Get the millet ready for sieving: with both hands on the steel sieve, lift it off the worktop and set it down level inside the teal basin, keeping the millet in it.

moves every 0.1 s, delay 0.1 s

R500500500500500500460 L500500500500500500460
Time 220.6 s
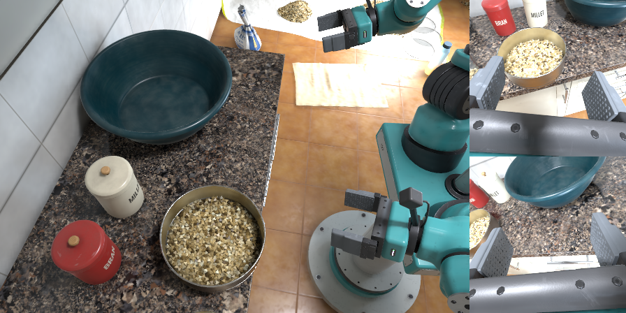C557 R557636433404530498503516599094 L554645314412527538545525586094

R497501497500500500460 L498501499500500499460
R492502491500499499460 L495502498501500498460
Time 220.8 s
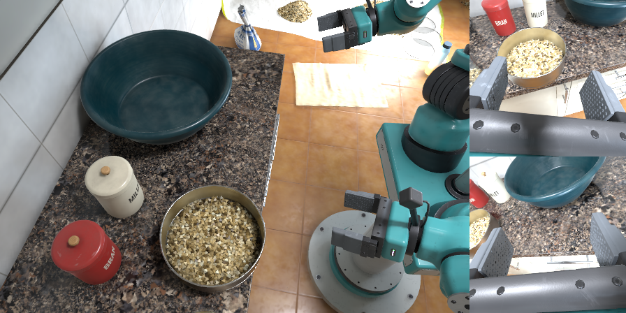C557 R557636432404530498503516599084 L554645314412528538545525586079

R484505483501498498460 L489504497502499495461
R476507475502498497465 L484506495502498493500
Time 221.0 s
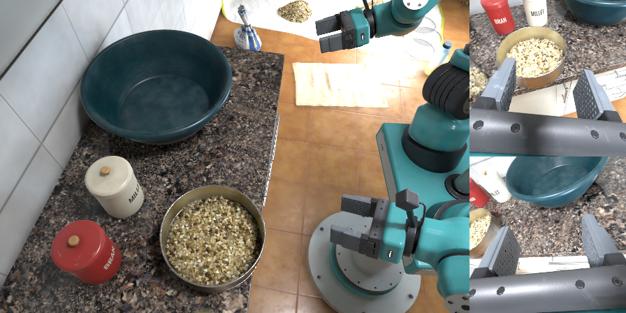C557 R554637429405531497502515599066 L551646313412530538545522586061

R471509469502498497500 L481508494502498491500
R467511465502497497500 L479509493502497490500
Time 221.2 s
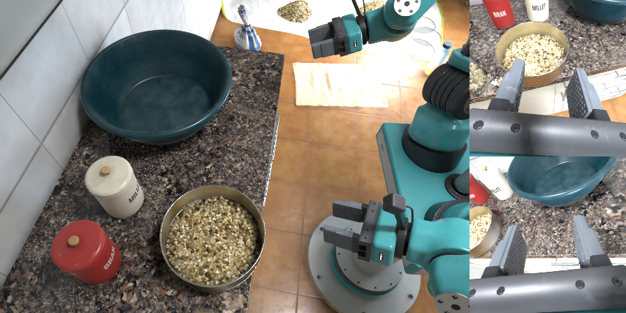C557 R548639422406533496501514599048 L547648312414535537545518587043

R467512465502497496500 L479510492502496490500
R467511464502497496500 L479510492503495490500
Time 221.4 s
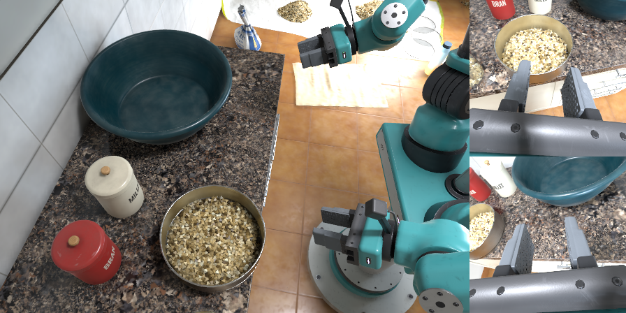C557 R540642414407536495499512599040 L543650310416541535544513589040

R466512464501496496500 L478510492502494490500
R466513464501496496500 L478511492502493490500
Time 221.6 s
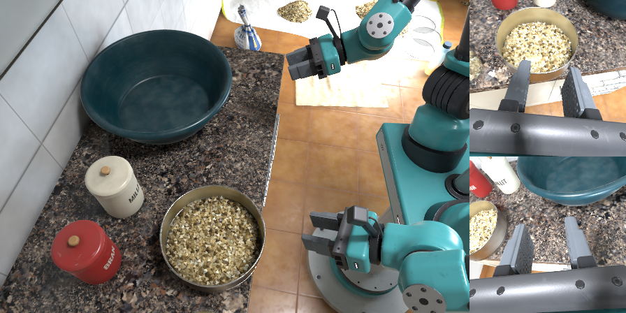C557 R533644405408539492496511599040 L538652308418547532540508591040

R467514464502496496500 L478511492502492490500
R467514464502496496500 L478511492501491490500
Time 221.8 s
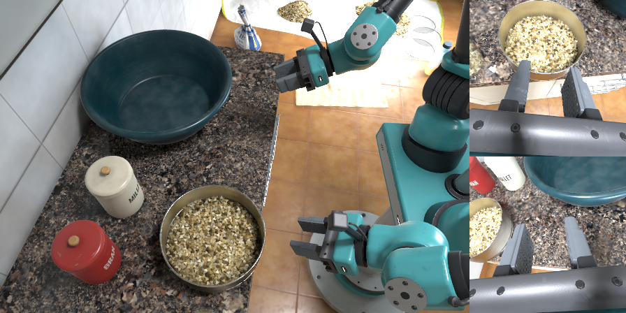C557 R526648397410542491494509599040 L533655306420552528535503594040

R468514465502496495500 L479511492501490491500
R468515466502496495500 L480512492501489492500
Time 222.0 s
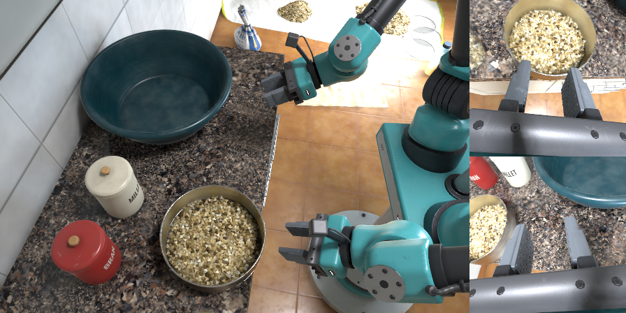C557 R519651389412546489492508599040 L528657304421558523528500596040

R469516467502496496500 L481514492500488492500
R473515470502496496500 L482512492500488493500
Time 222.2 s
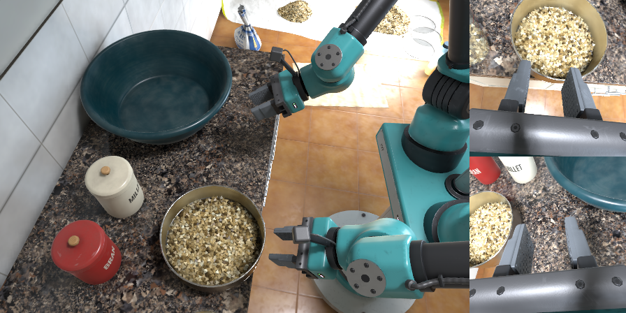C557 R512654381414549487489506599040 L524661302424562516519499598040

R473516471502496495500 L482511492500487495500
R471518469503496495500 L481513491499485496500
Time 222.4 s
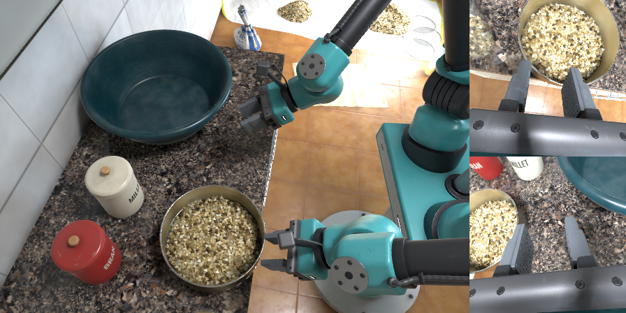C557 R506658375416552486486505599040 L520663300425566509510498600040

R472519469503495495500 L480514491499484497500
R472520469502495494500 L481516491499483497500
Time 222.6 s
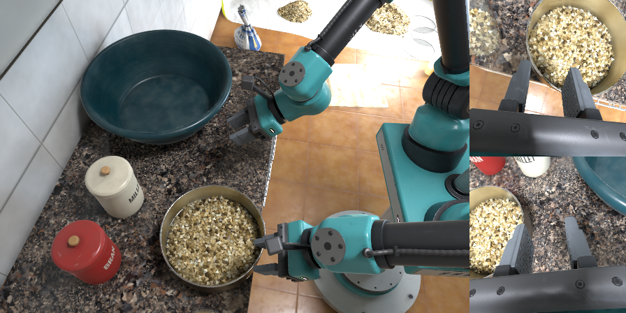C557 R500662367419556484483503599040 L515666298426568499497498600040

R474520472502495494500 L483515492498482499500
R476521473502495494500 L484515492498482501500
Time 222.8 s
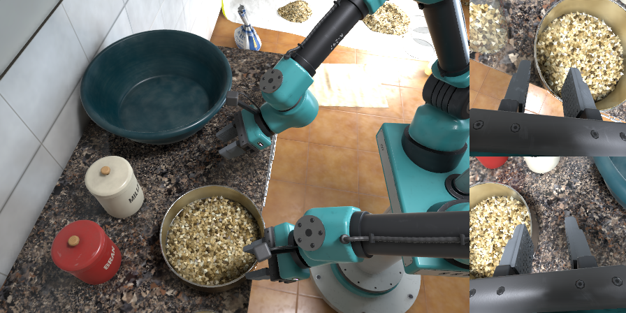C557 R494667361422560483480502598040 L512670296428568489484499599040

R478520476502495495500 L485514493498484502500
R483517482502496496500 L489512494499486503500
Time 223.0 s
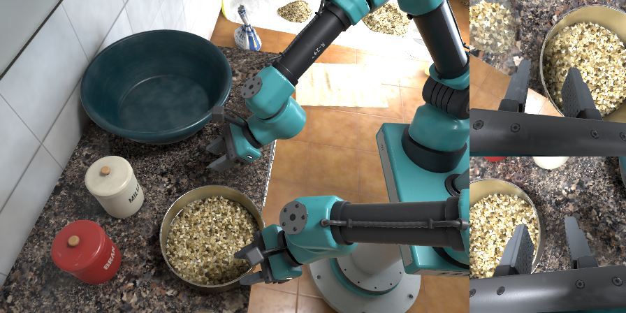C557 R489671355425563481476501597040 L508673295429567479472500596040

R488514487502497497500 L492510496499489503500
R492510491501498497500 L494507497499493503500
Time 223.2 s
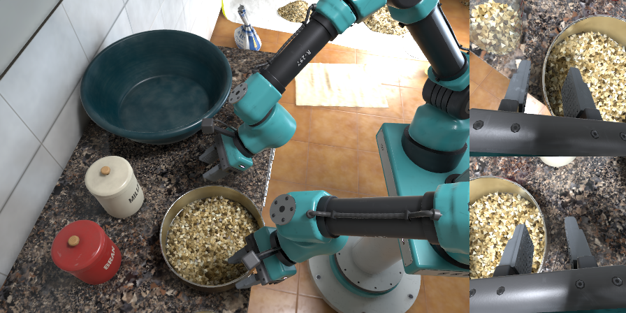C557 R486674352427566481474500597040 L506675294429565472464500593040

R495506495500498498500 L497504498499496502500
R498502498
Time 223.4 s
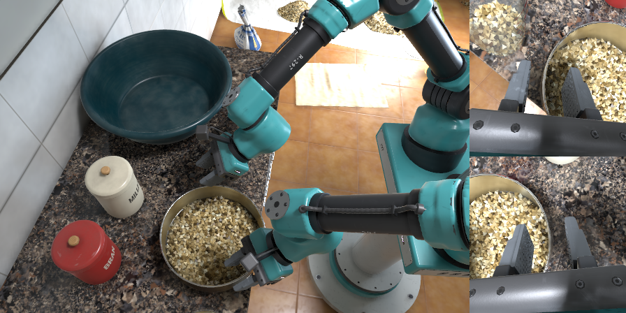C557 R485676351428567480473500596040 L506676293429564470461500592040

R500501500500500500500 L500501500
R500500500 L500500500
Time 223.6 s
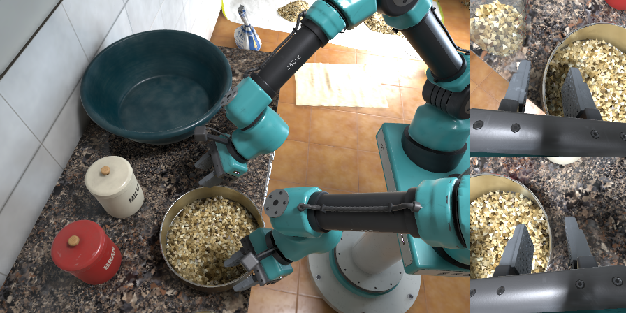C557 R485676351428567480473500596040 L506676293429563469460500592040

R500500500
R500502500 L499501500
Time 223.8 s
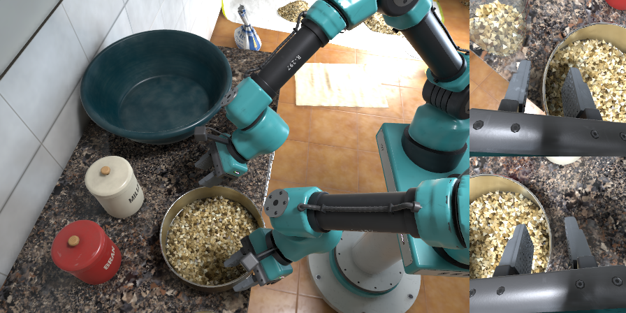C557 R485676351428567480473500596040 L506676293429563469460500592040

R498506499 L498506500
R495512497 L496513500
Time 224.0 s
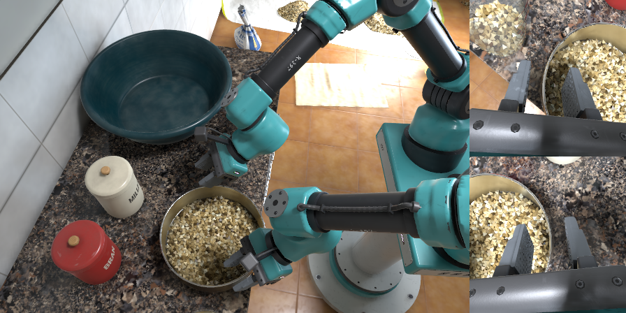C557 R485677350428567480473500596040 L505677293429563469460500592040

R492518496 L493520499
R491521496 L491523498
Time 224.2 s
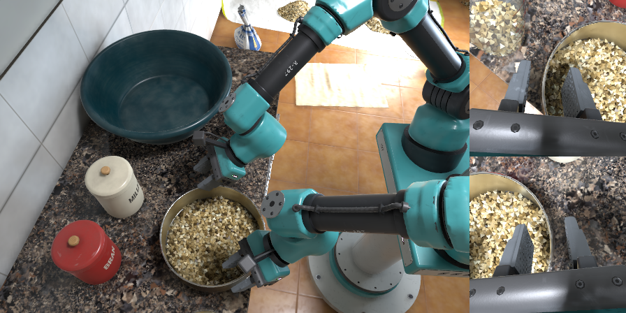C557 R483681350428567480473500596040 L504681293429563470460500592040

R493522497 L492523498500499500500
R495518498500500500460 L495519498500499500460
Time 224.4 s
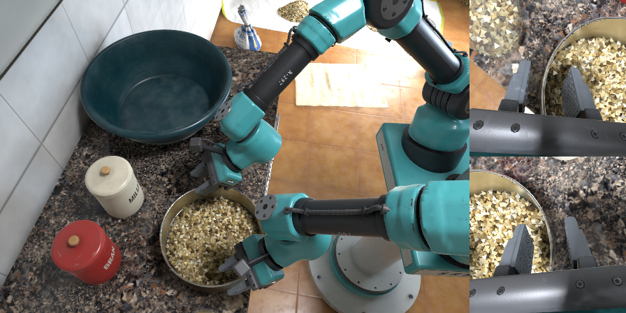C557 R481686349428567480473500596040 L502686292429563469460500592040

R496513498 L497514499
R498508499 L499508500
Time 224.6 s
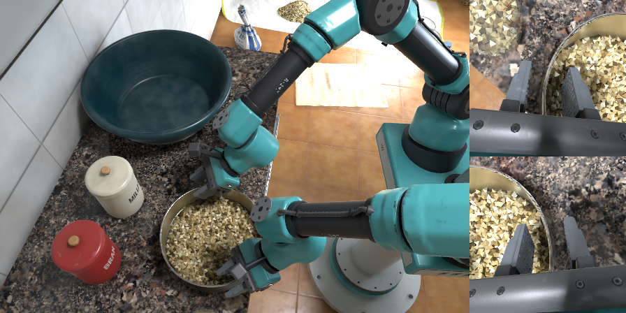C557 R480689348429567480473500596030 L501689292429563469460500592029

L500504500
hold
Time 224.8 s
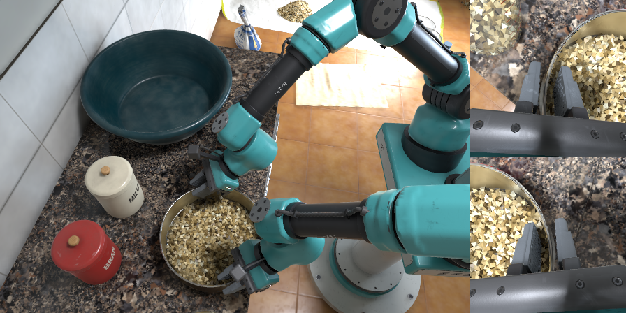C557 R480690348429567480473500596012 L501691292429563469460500592011

hold
hold
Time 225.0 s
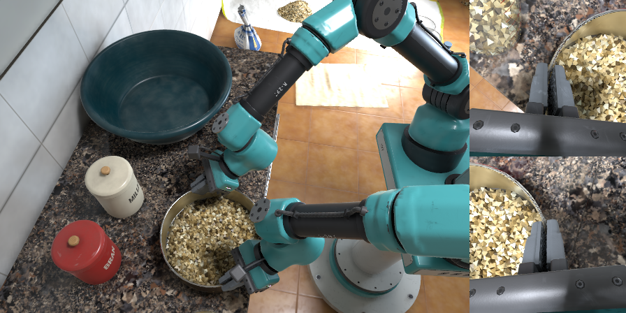C557 R480690348429567480473500596004 L501691292429563469460500592006

R500500500
hold
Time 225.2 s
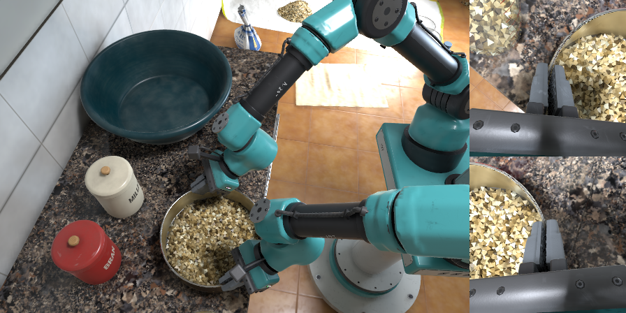C557 R480690348429567480472500596003 L501691292429564469460500592006

hold
R500495500 L500494500
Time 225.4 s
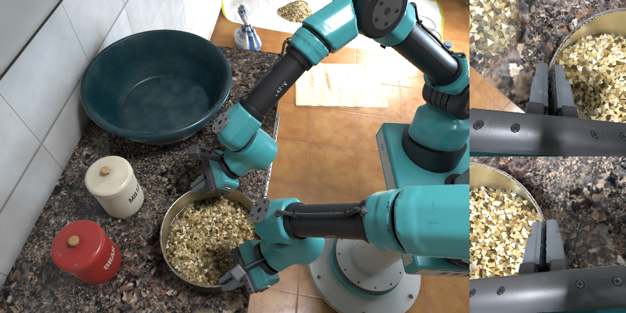C557 R480690348429567480472500596003 L501691292429564469460500592006

R500488501 L499487500
R499479501 L499479501
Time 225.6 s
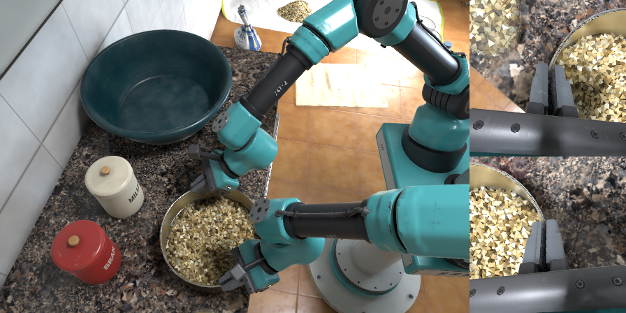C557 R480688348429567480473500596003 L501688292429564469460501592006

R499474502 L499473502
R499466504 L498465504501500501500
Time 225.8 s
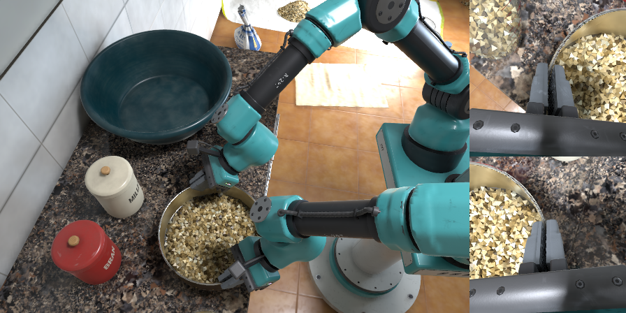C557 R480682349429567480472500596003 L501682292430564469460501592006

R499459508500502500500 L496458507501501501500
R497455513500503500500 L493453512501502501500
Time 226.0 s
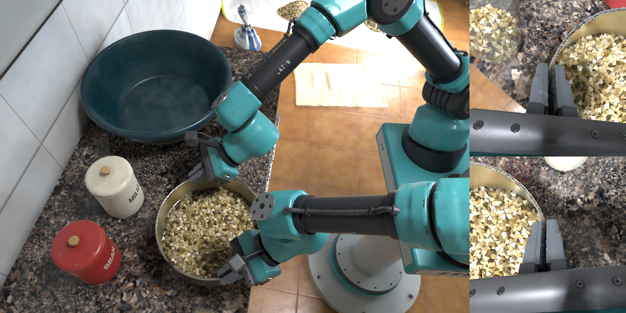C557 R480673350428567480473500596003 L500674294429564470461501592006

R495454519500503500500 L489452518501502501500
R493457528500504500500 L485456526501503501500
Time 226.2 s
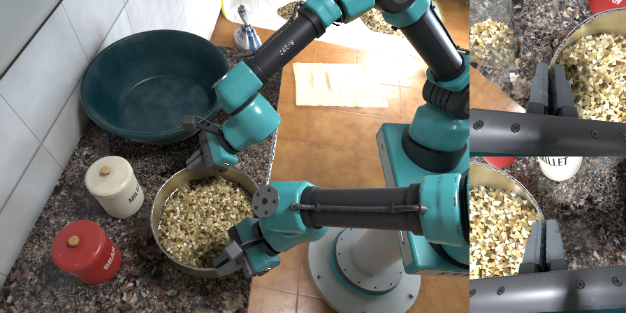C557 R479663354428567482475500597003 L498664297429564471463501593006

R492462534500506500500 L482461532501505501500
R491472540499507500500 L478470538501506501500
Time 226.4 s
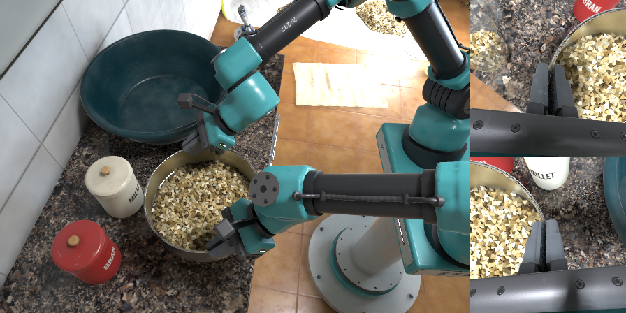C557 R477655362427567485479500598003 L494655304428564473467501594006

R490479544500507500500 L476478542501506501500
R489486547500507500500 L475485545502506501500
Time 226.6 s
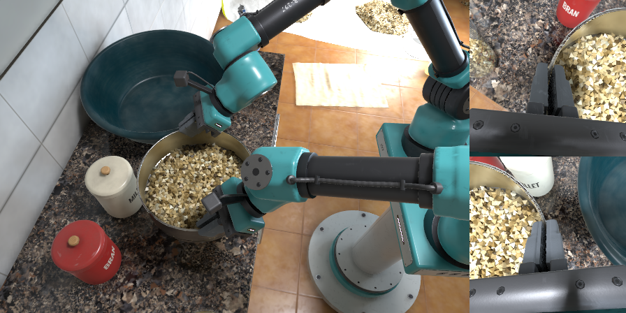C557 R475650372427567488484500599003 L488650313427564477471502596006

R489491547500508500500 L475490545502507501500
R489496548500508500500 L474495547501507501500
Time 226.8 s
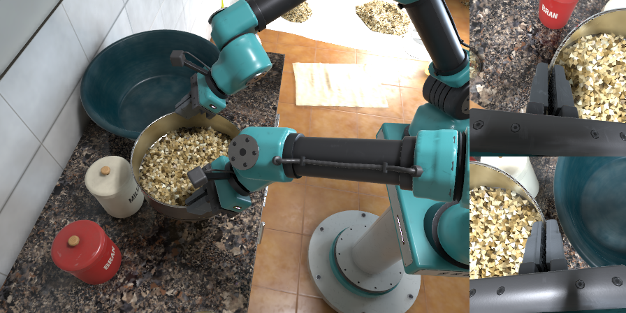C557 R472648382426567492489500599003 L482648323426564481477501597006

R489499548500508500500 L474497547501507501500
R489500548500508500500 L474499547501506501500
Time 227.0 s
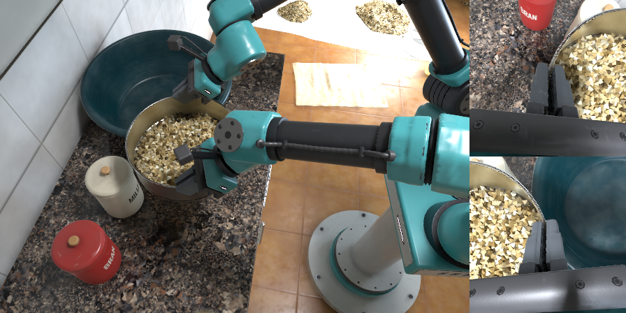C557 R469647393426567496495500600003 L476648334425564485482501598006

R489501547500508500500 L475499547501506501500
R490501547500507500500 L475499547501506501500
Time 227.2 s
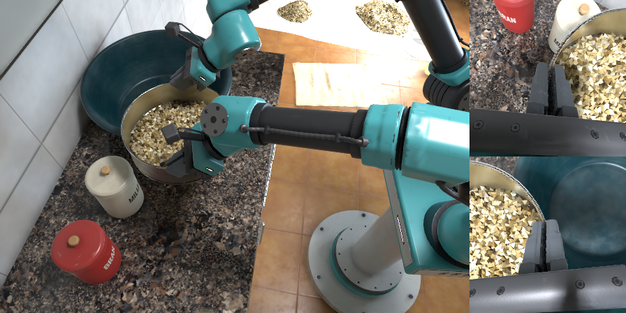C557 R467647404426567500500500600003 L471648344424564489487501599006

R490501547500508500500 L475499547502507501500
R489500546500508500500 L475499547502507501500
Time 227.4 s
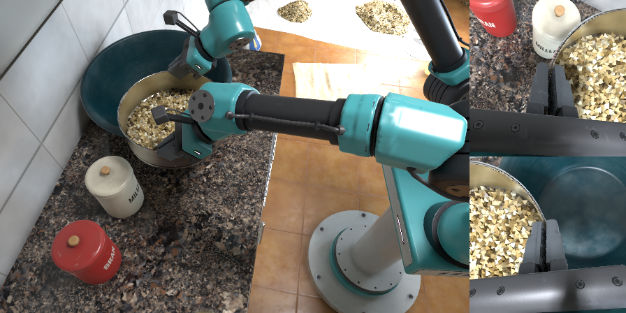C557 R464647414426567505506500600003 L465648354424564494493501600006

R489500545500507500500 L475499546501506501500
R489502546500507500500 L475500547501506501500
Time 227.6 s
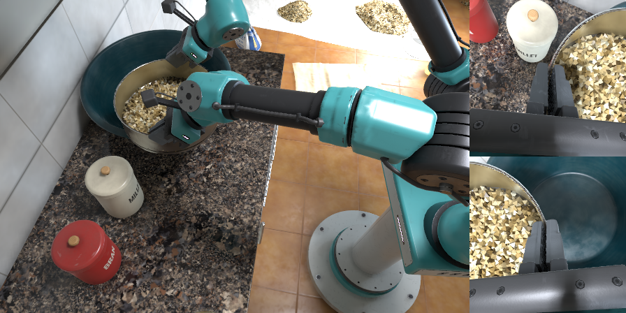C557 R462647424426567509511500599003 L459648364423564498498501600006

R490503545500508500500 L475501547501506501500
R490505544499508500500 L475503546501506501500
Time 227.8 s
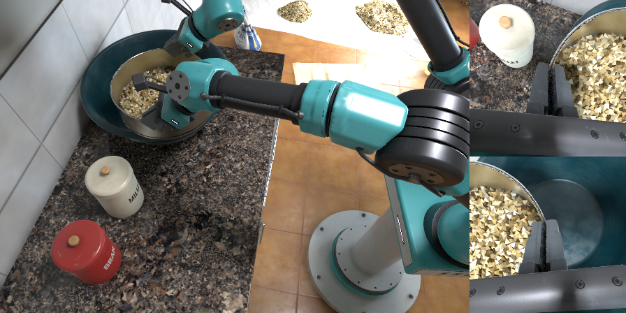C557 R459647434426567513517500599003 L453648375423564502504501600006

R490508544499507500500 L476506546501506501500
R490513540500507500500 L478511542502505501500
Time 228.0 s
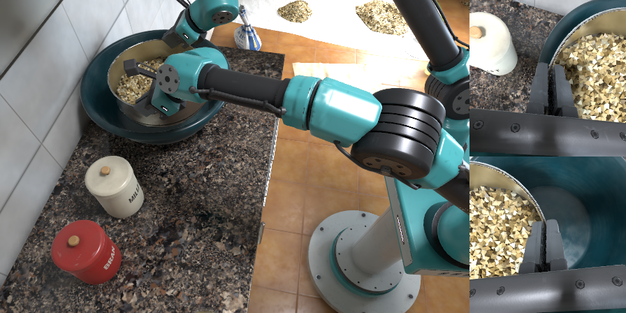C557 R457649444427567516522500598003 L448650385424564506509501600006

R491517537500506500500 L479515539502505501500
R494520528500505499500 L484517530501504501500
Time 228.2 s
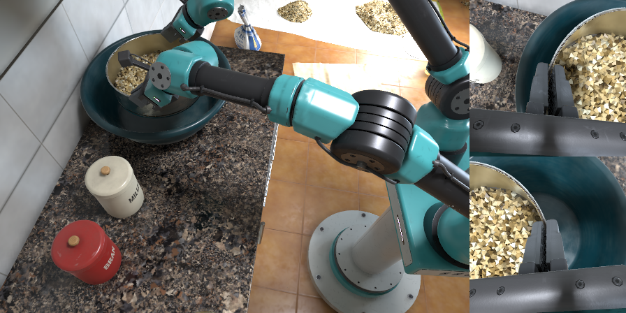C557 R454652452428566519526500597003 L443653393424564510513501599006

R496519521500504499500 L489518521501502501500
R498515511 L494514512501501501500
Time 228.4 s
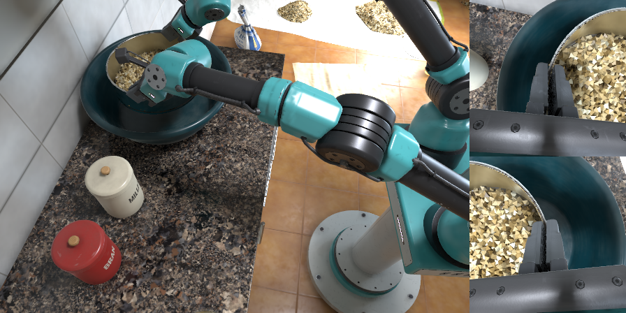C557 R453657457428566521528500596003 L441657398424564512516501599006

R498512506 L496510506
R500506502 L498504502501500501500
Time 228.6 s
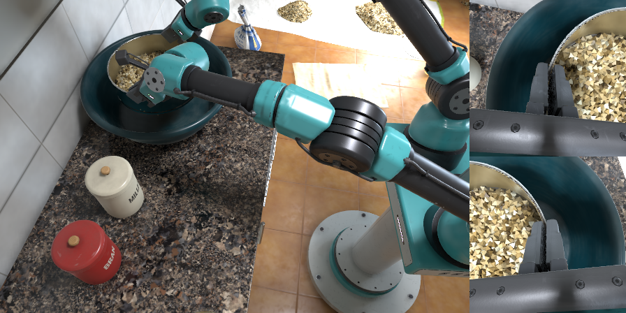C557 R453659458428566522529500596003 L440660400424564512516501599006

L500501501502500501500
hold
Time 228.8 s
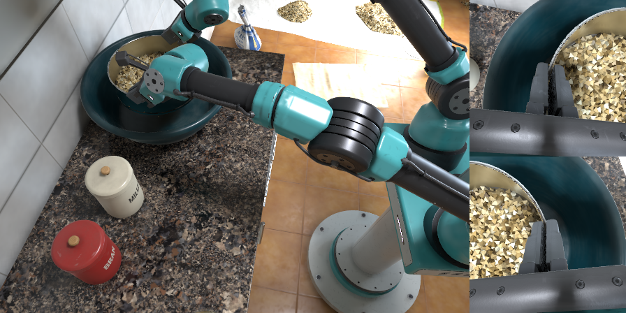C557 R453660458428566522529500596003 L440660400424564512517501599006

R500500500 L500498500502499501500
R500500500499501499500
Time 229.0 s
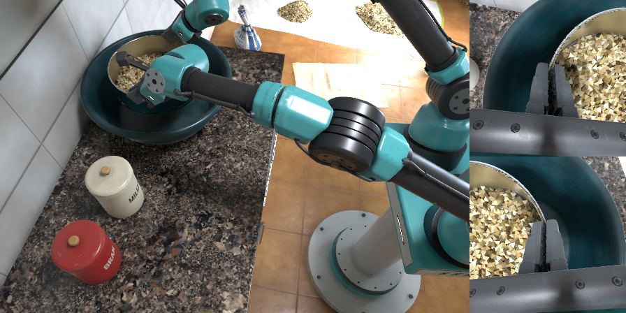C557 R453660458428566522529500596003 L440660400424564512516501599006

hold
R500500501 L499500500
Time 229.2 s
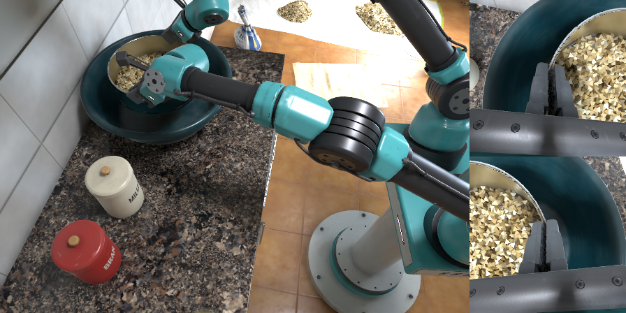C557 R453660458428567522529500596003 L440660400424564512516501599006

R499505502 L498504502502499501500
R498511504 L498510504
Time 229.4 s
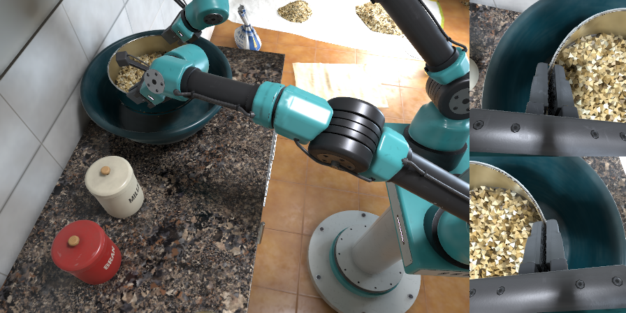C557 R452661459428566522529500596003 L439661401424564512517500599006

R497519506 L497517505
R497525506500502499500 L496524505
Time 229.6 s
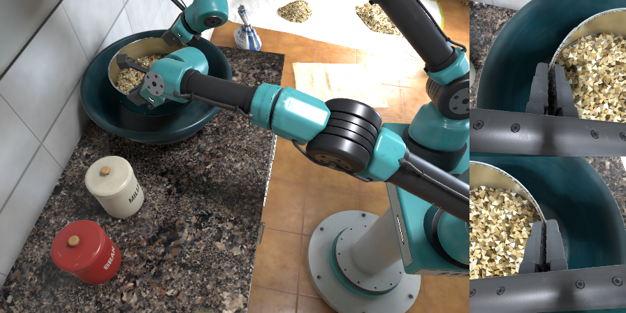C557 R452664460428566521529500596003 L439665402424564512516500599006

R498531505 L496530505
R498531504 L498530503502499501500
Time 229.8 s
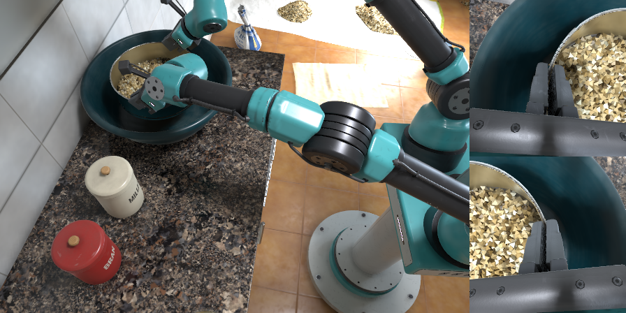C557 R451671461428566522529500596003 L438672403424564513517500599006

R499530503 L499528502
R500526502 L499525501
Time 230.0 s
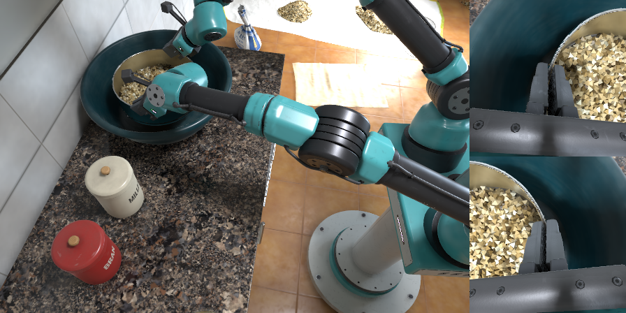C557 R451678462428566522529500596003 L437679403424564513516500599006

R501523501499502498500 L500521500
R501520500 L500519500
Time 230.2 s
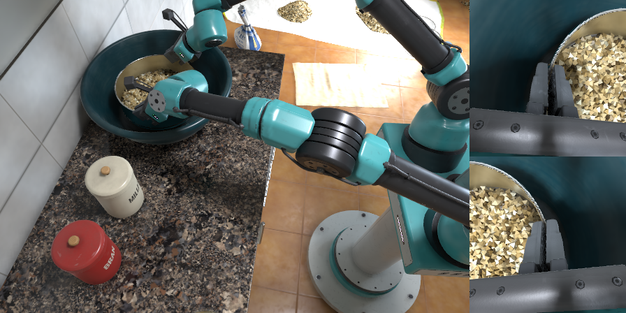C557 R451683462429567522529500596003 L437684404424564513516500599006

R501516500 L500515500
R500513500 L499511499
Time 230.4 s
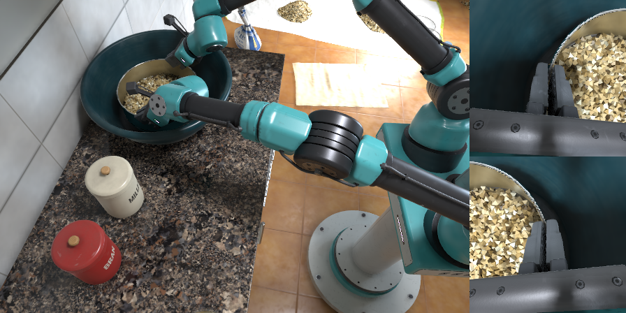C557 R451687462429567522529500596003 L437688404424564513517500599006

R500509501 L499507500
R500506501 L500504500
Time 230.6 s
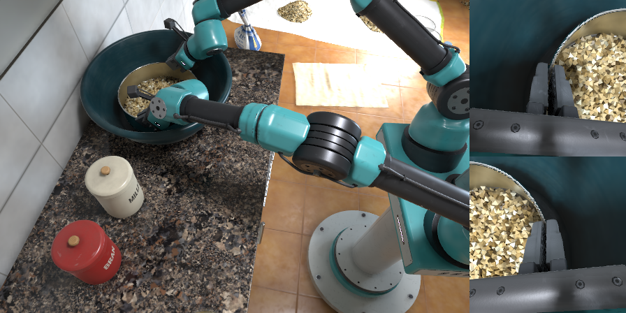C557 R451689462429567522529500596003 L437690404424564513517500599006

L500502500
hold
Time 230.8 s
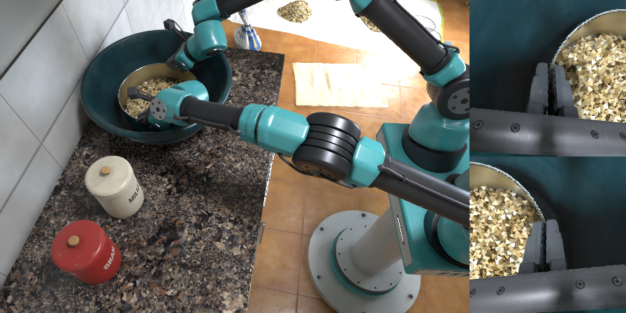C557 R451689462429567521529500596003 L437690403424564513516500599006

hold
hold
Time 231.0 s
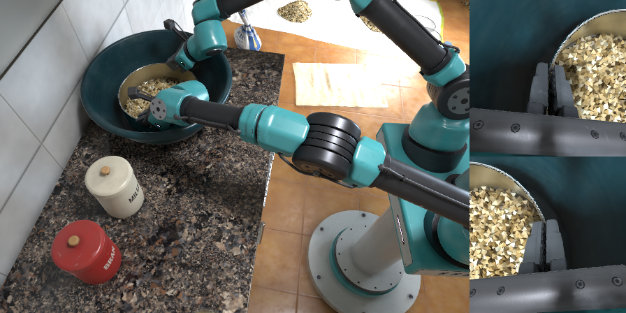C557 R451689462429567521529500596003 L437690403424564513516500599006

R500504501500501501527 L499502500500500501524
hold
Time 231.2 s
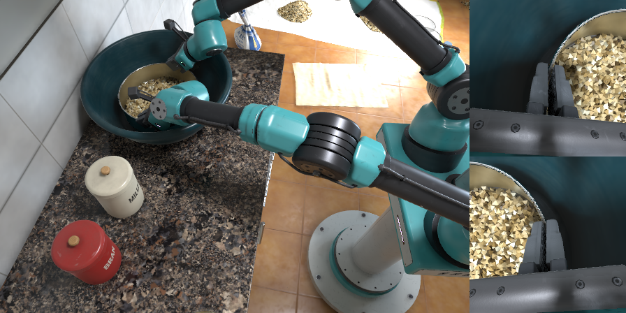C557 R451689462429567521529500596006 L437690403424564513517500599011

hold
hold
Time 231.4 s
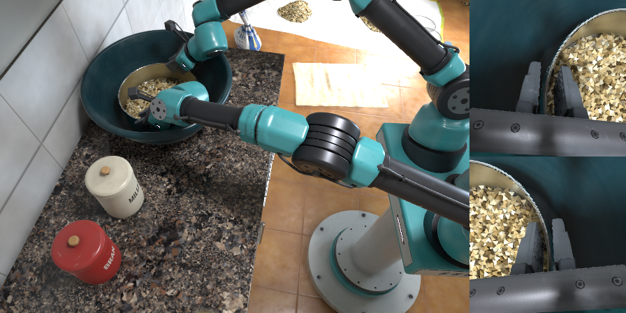C557 R451690462429567522530500596024 L437690403424564513516500599029

hold
L500500500
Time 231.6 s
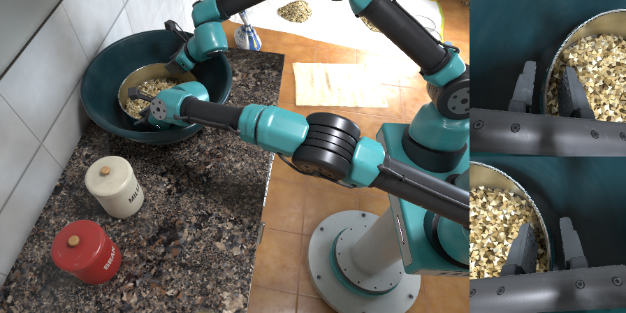C557 R451690462429567522530500595030 L437690403424563513516500599030

R500496500 L500497500
R501490500 L500490500
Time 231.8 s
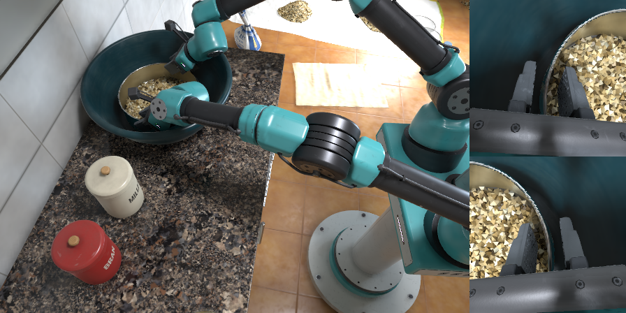C557 R451690462429567522530500595030 L437690403424563513516500599030

R502481499 L501480500
R502471499 L503471500
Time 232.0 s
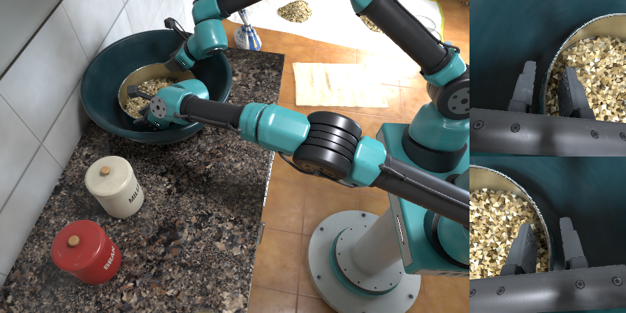C557 R451686462429567522530500595030 L437686403424563513516500599030

R505461498 L506461498
R511456497 L511456497
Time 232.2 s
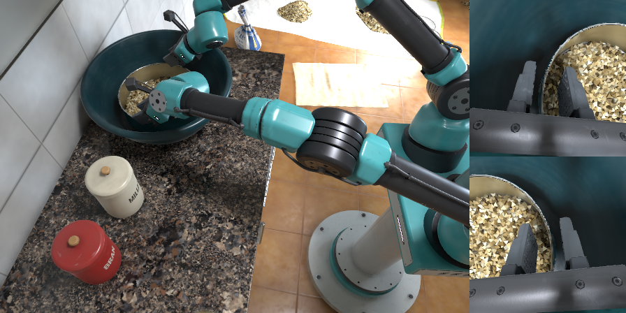C557 R452678461429567522530500595030 L438678403424563513516500599030

R518453495500500500540 L518453496500500500540
R525456494500500500540 L525456494500500499540
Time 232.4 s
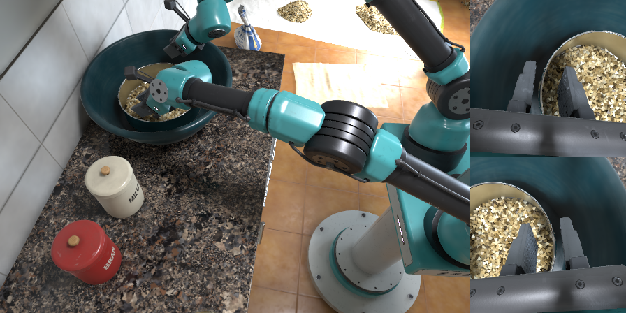C557 R456667461429567522530500595036 L442668402424563513516500599030

R530463492500500500540 L530462492500500499540
R532472492500500499540 L533472492500500500540
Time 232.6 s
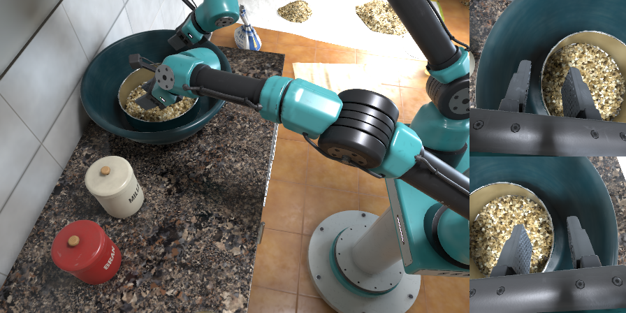C557 R462658459429566522530500595054 L449659401424564513516500599049

R530481493500500499540 L530481493500500500540
R522488494 L521488494500500500537
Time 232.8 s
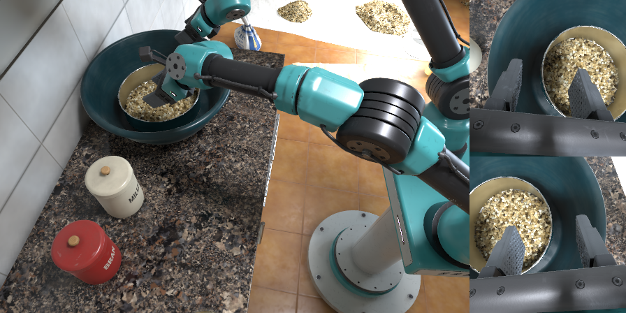C557 R469654458429567522530500595072 L456654399424563513516500599067

R512495496 L512495497
L505498499
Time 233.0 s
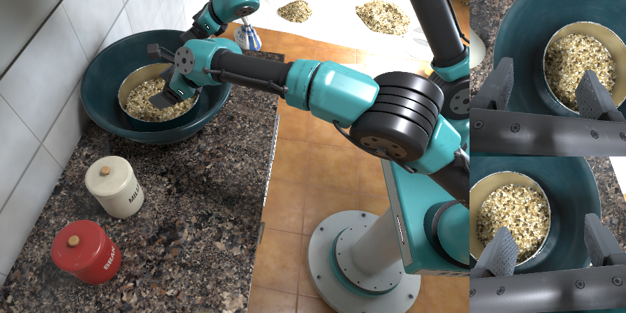C557 R472652457429567522530500595090 L459653398423563513516500599085

hold
hold
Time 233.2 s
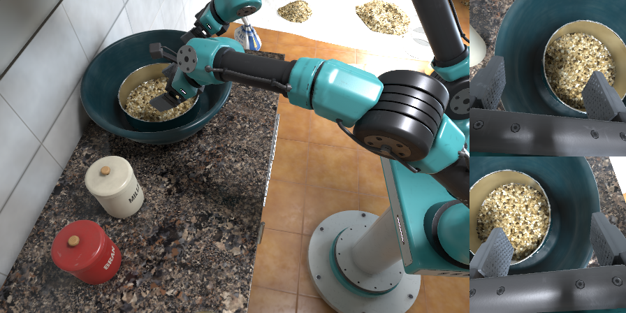C557 R472652457429567522530500595094 L459653398424563513516500599094

hold
R500500500
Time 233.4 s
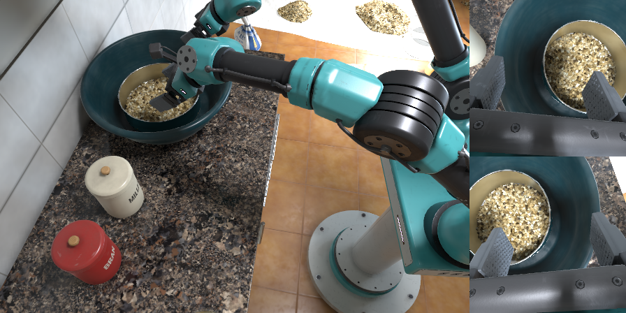C557 R472652457429567522530500595094 L459653398424563513516500599094

hold
hold
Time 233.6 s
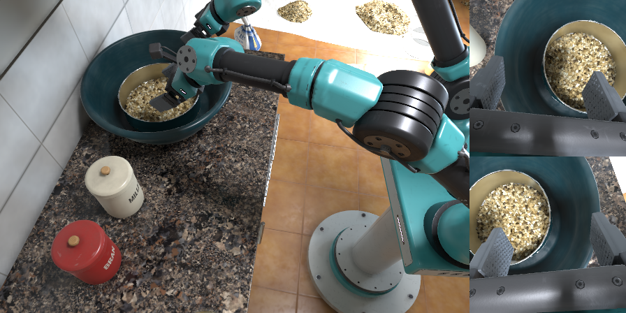C557 R472652457429567522530500595094 L459653398424563513516500599094

hold
hold
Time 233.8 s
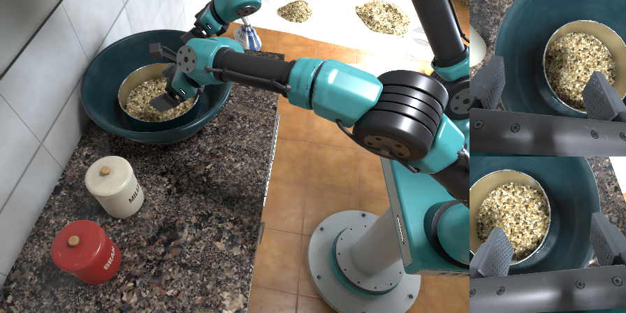C557 R472652457429567522530500595094 L459653398424563513516500599094

hold
hold
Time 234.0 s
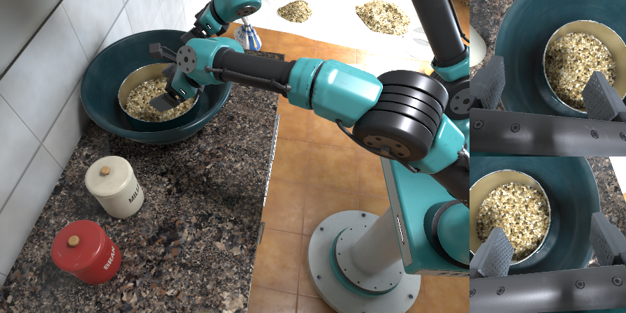C557 R472652457429567522530500595094 L459653398424563513516500599094

done
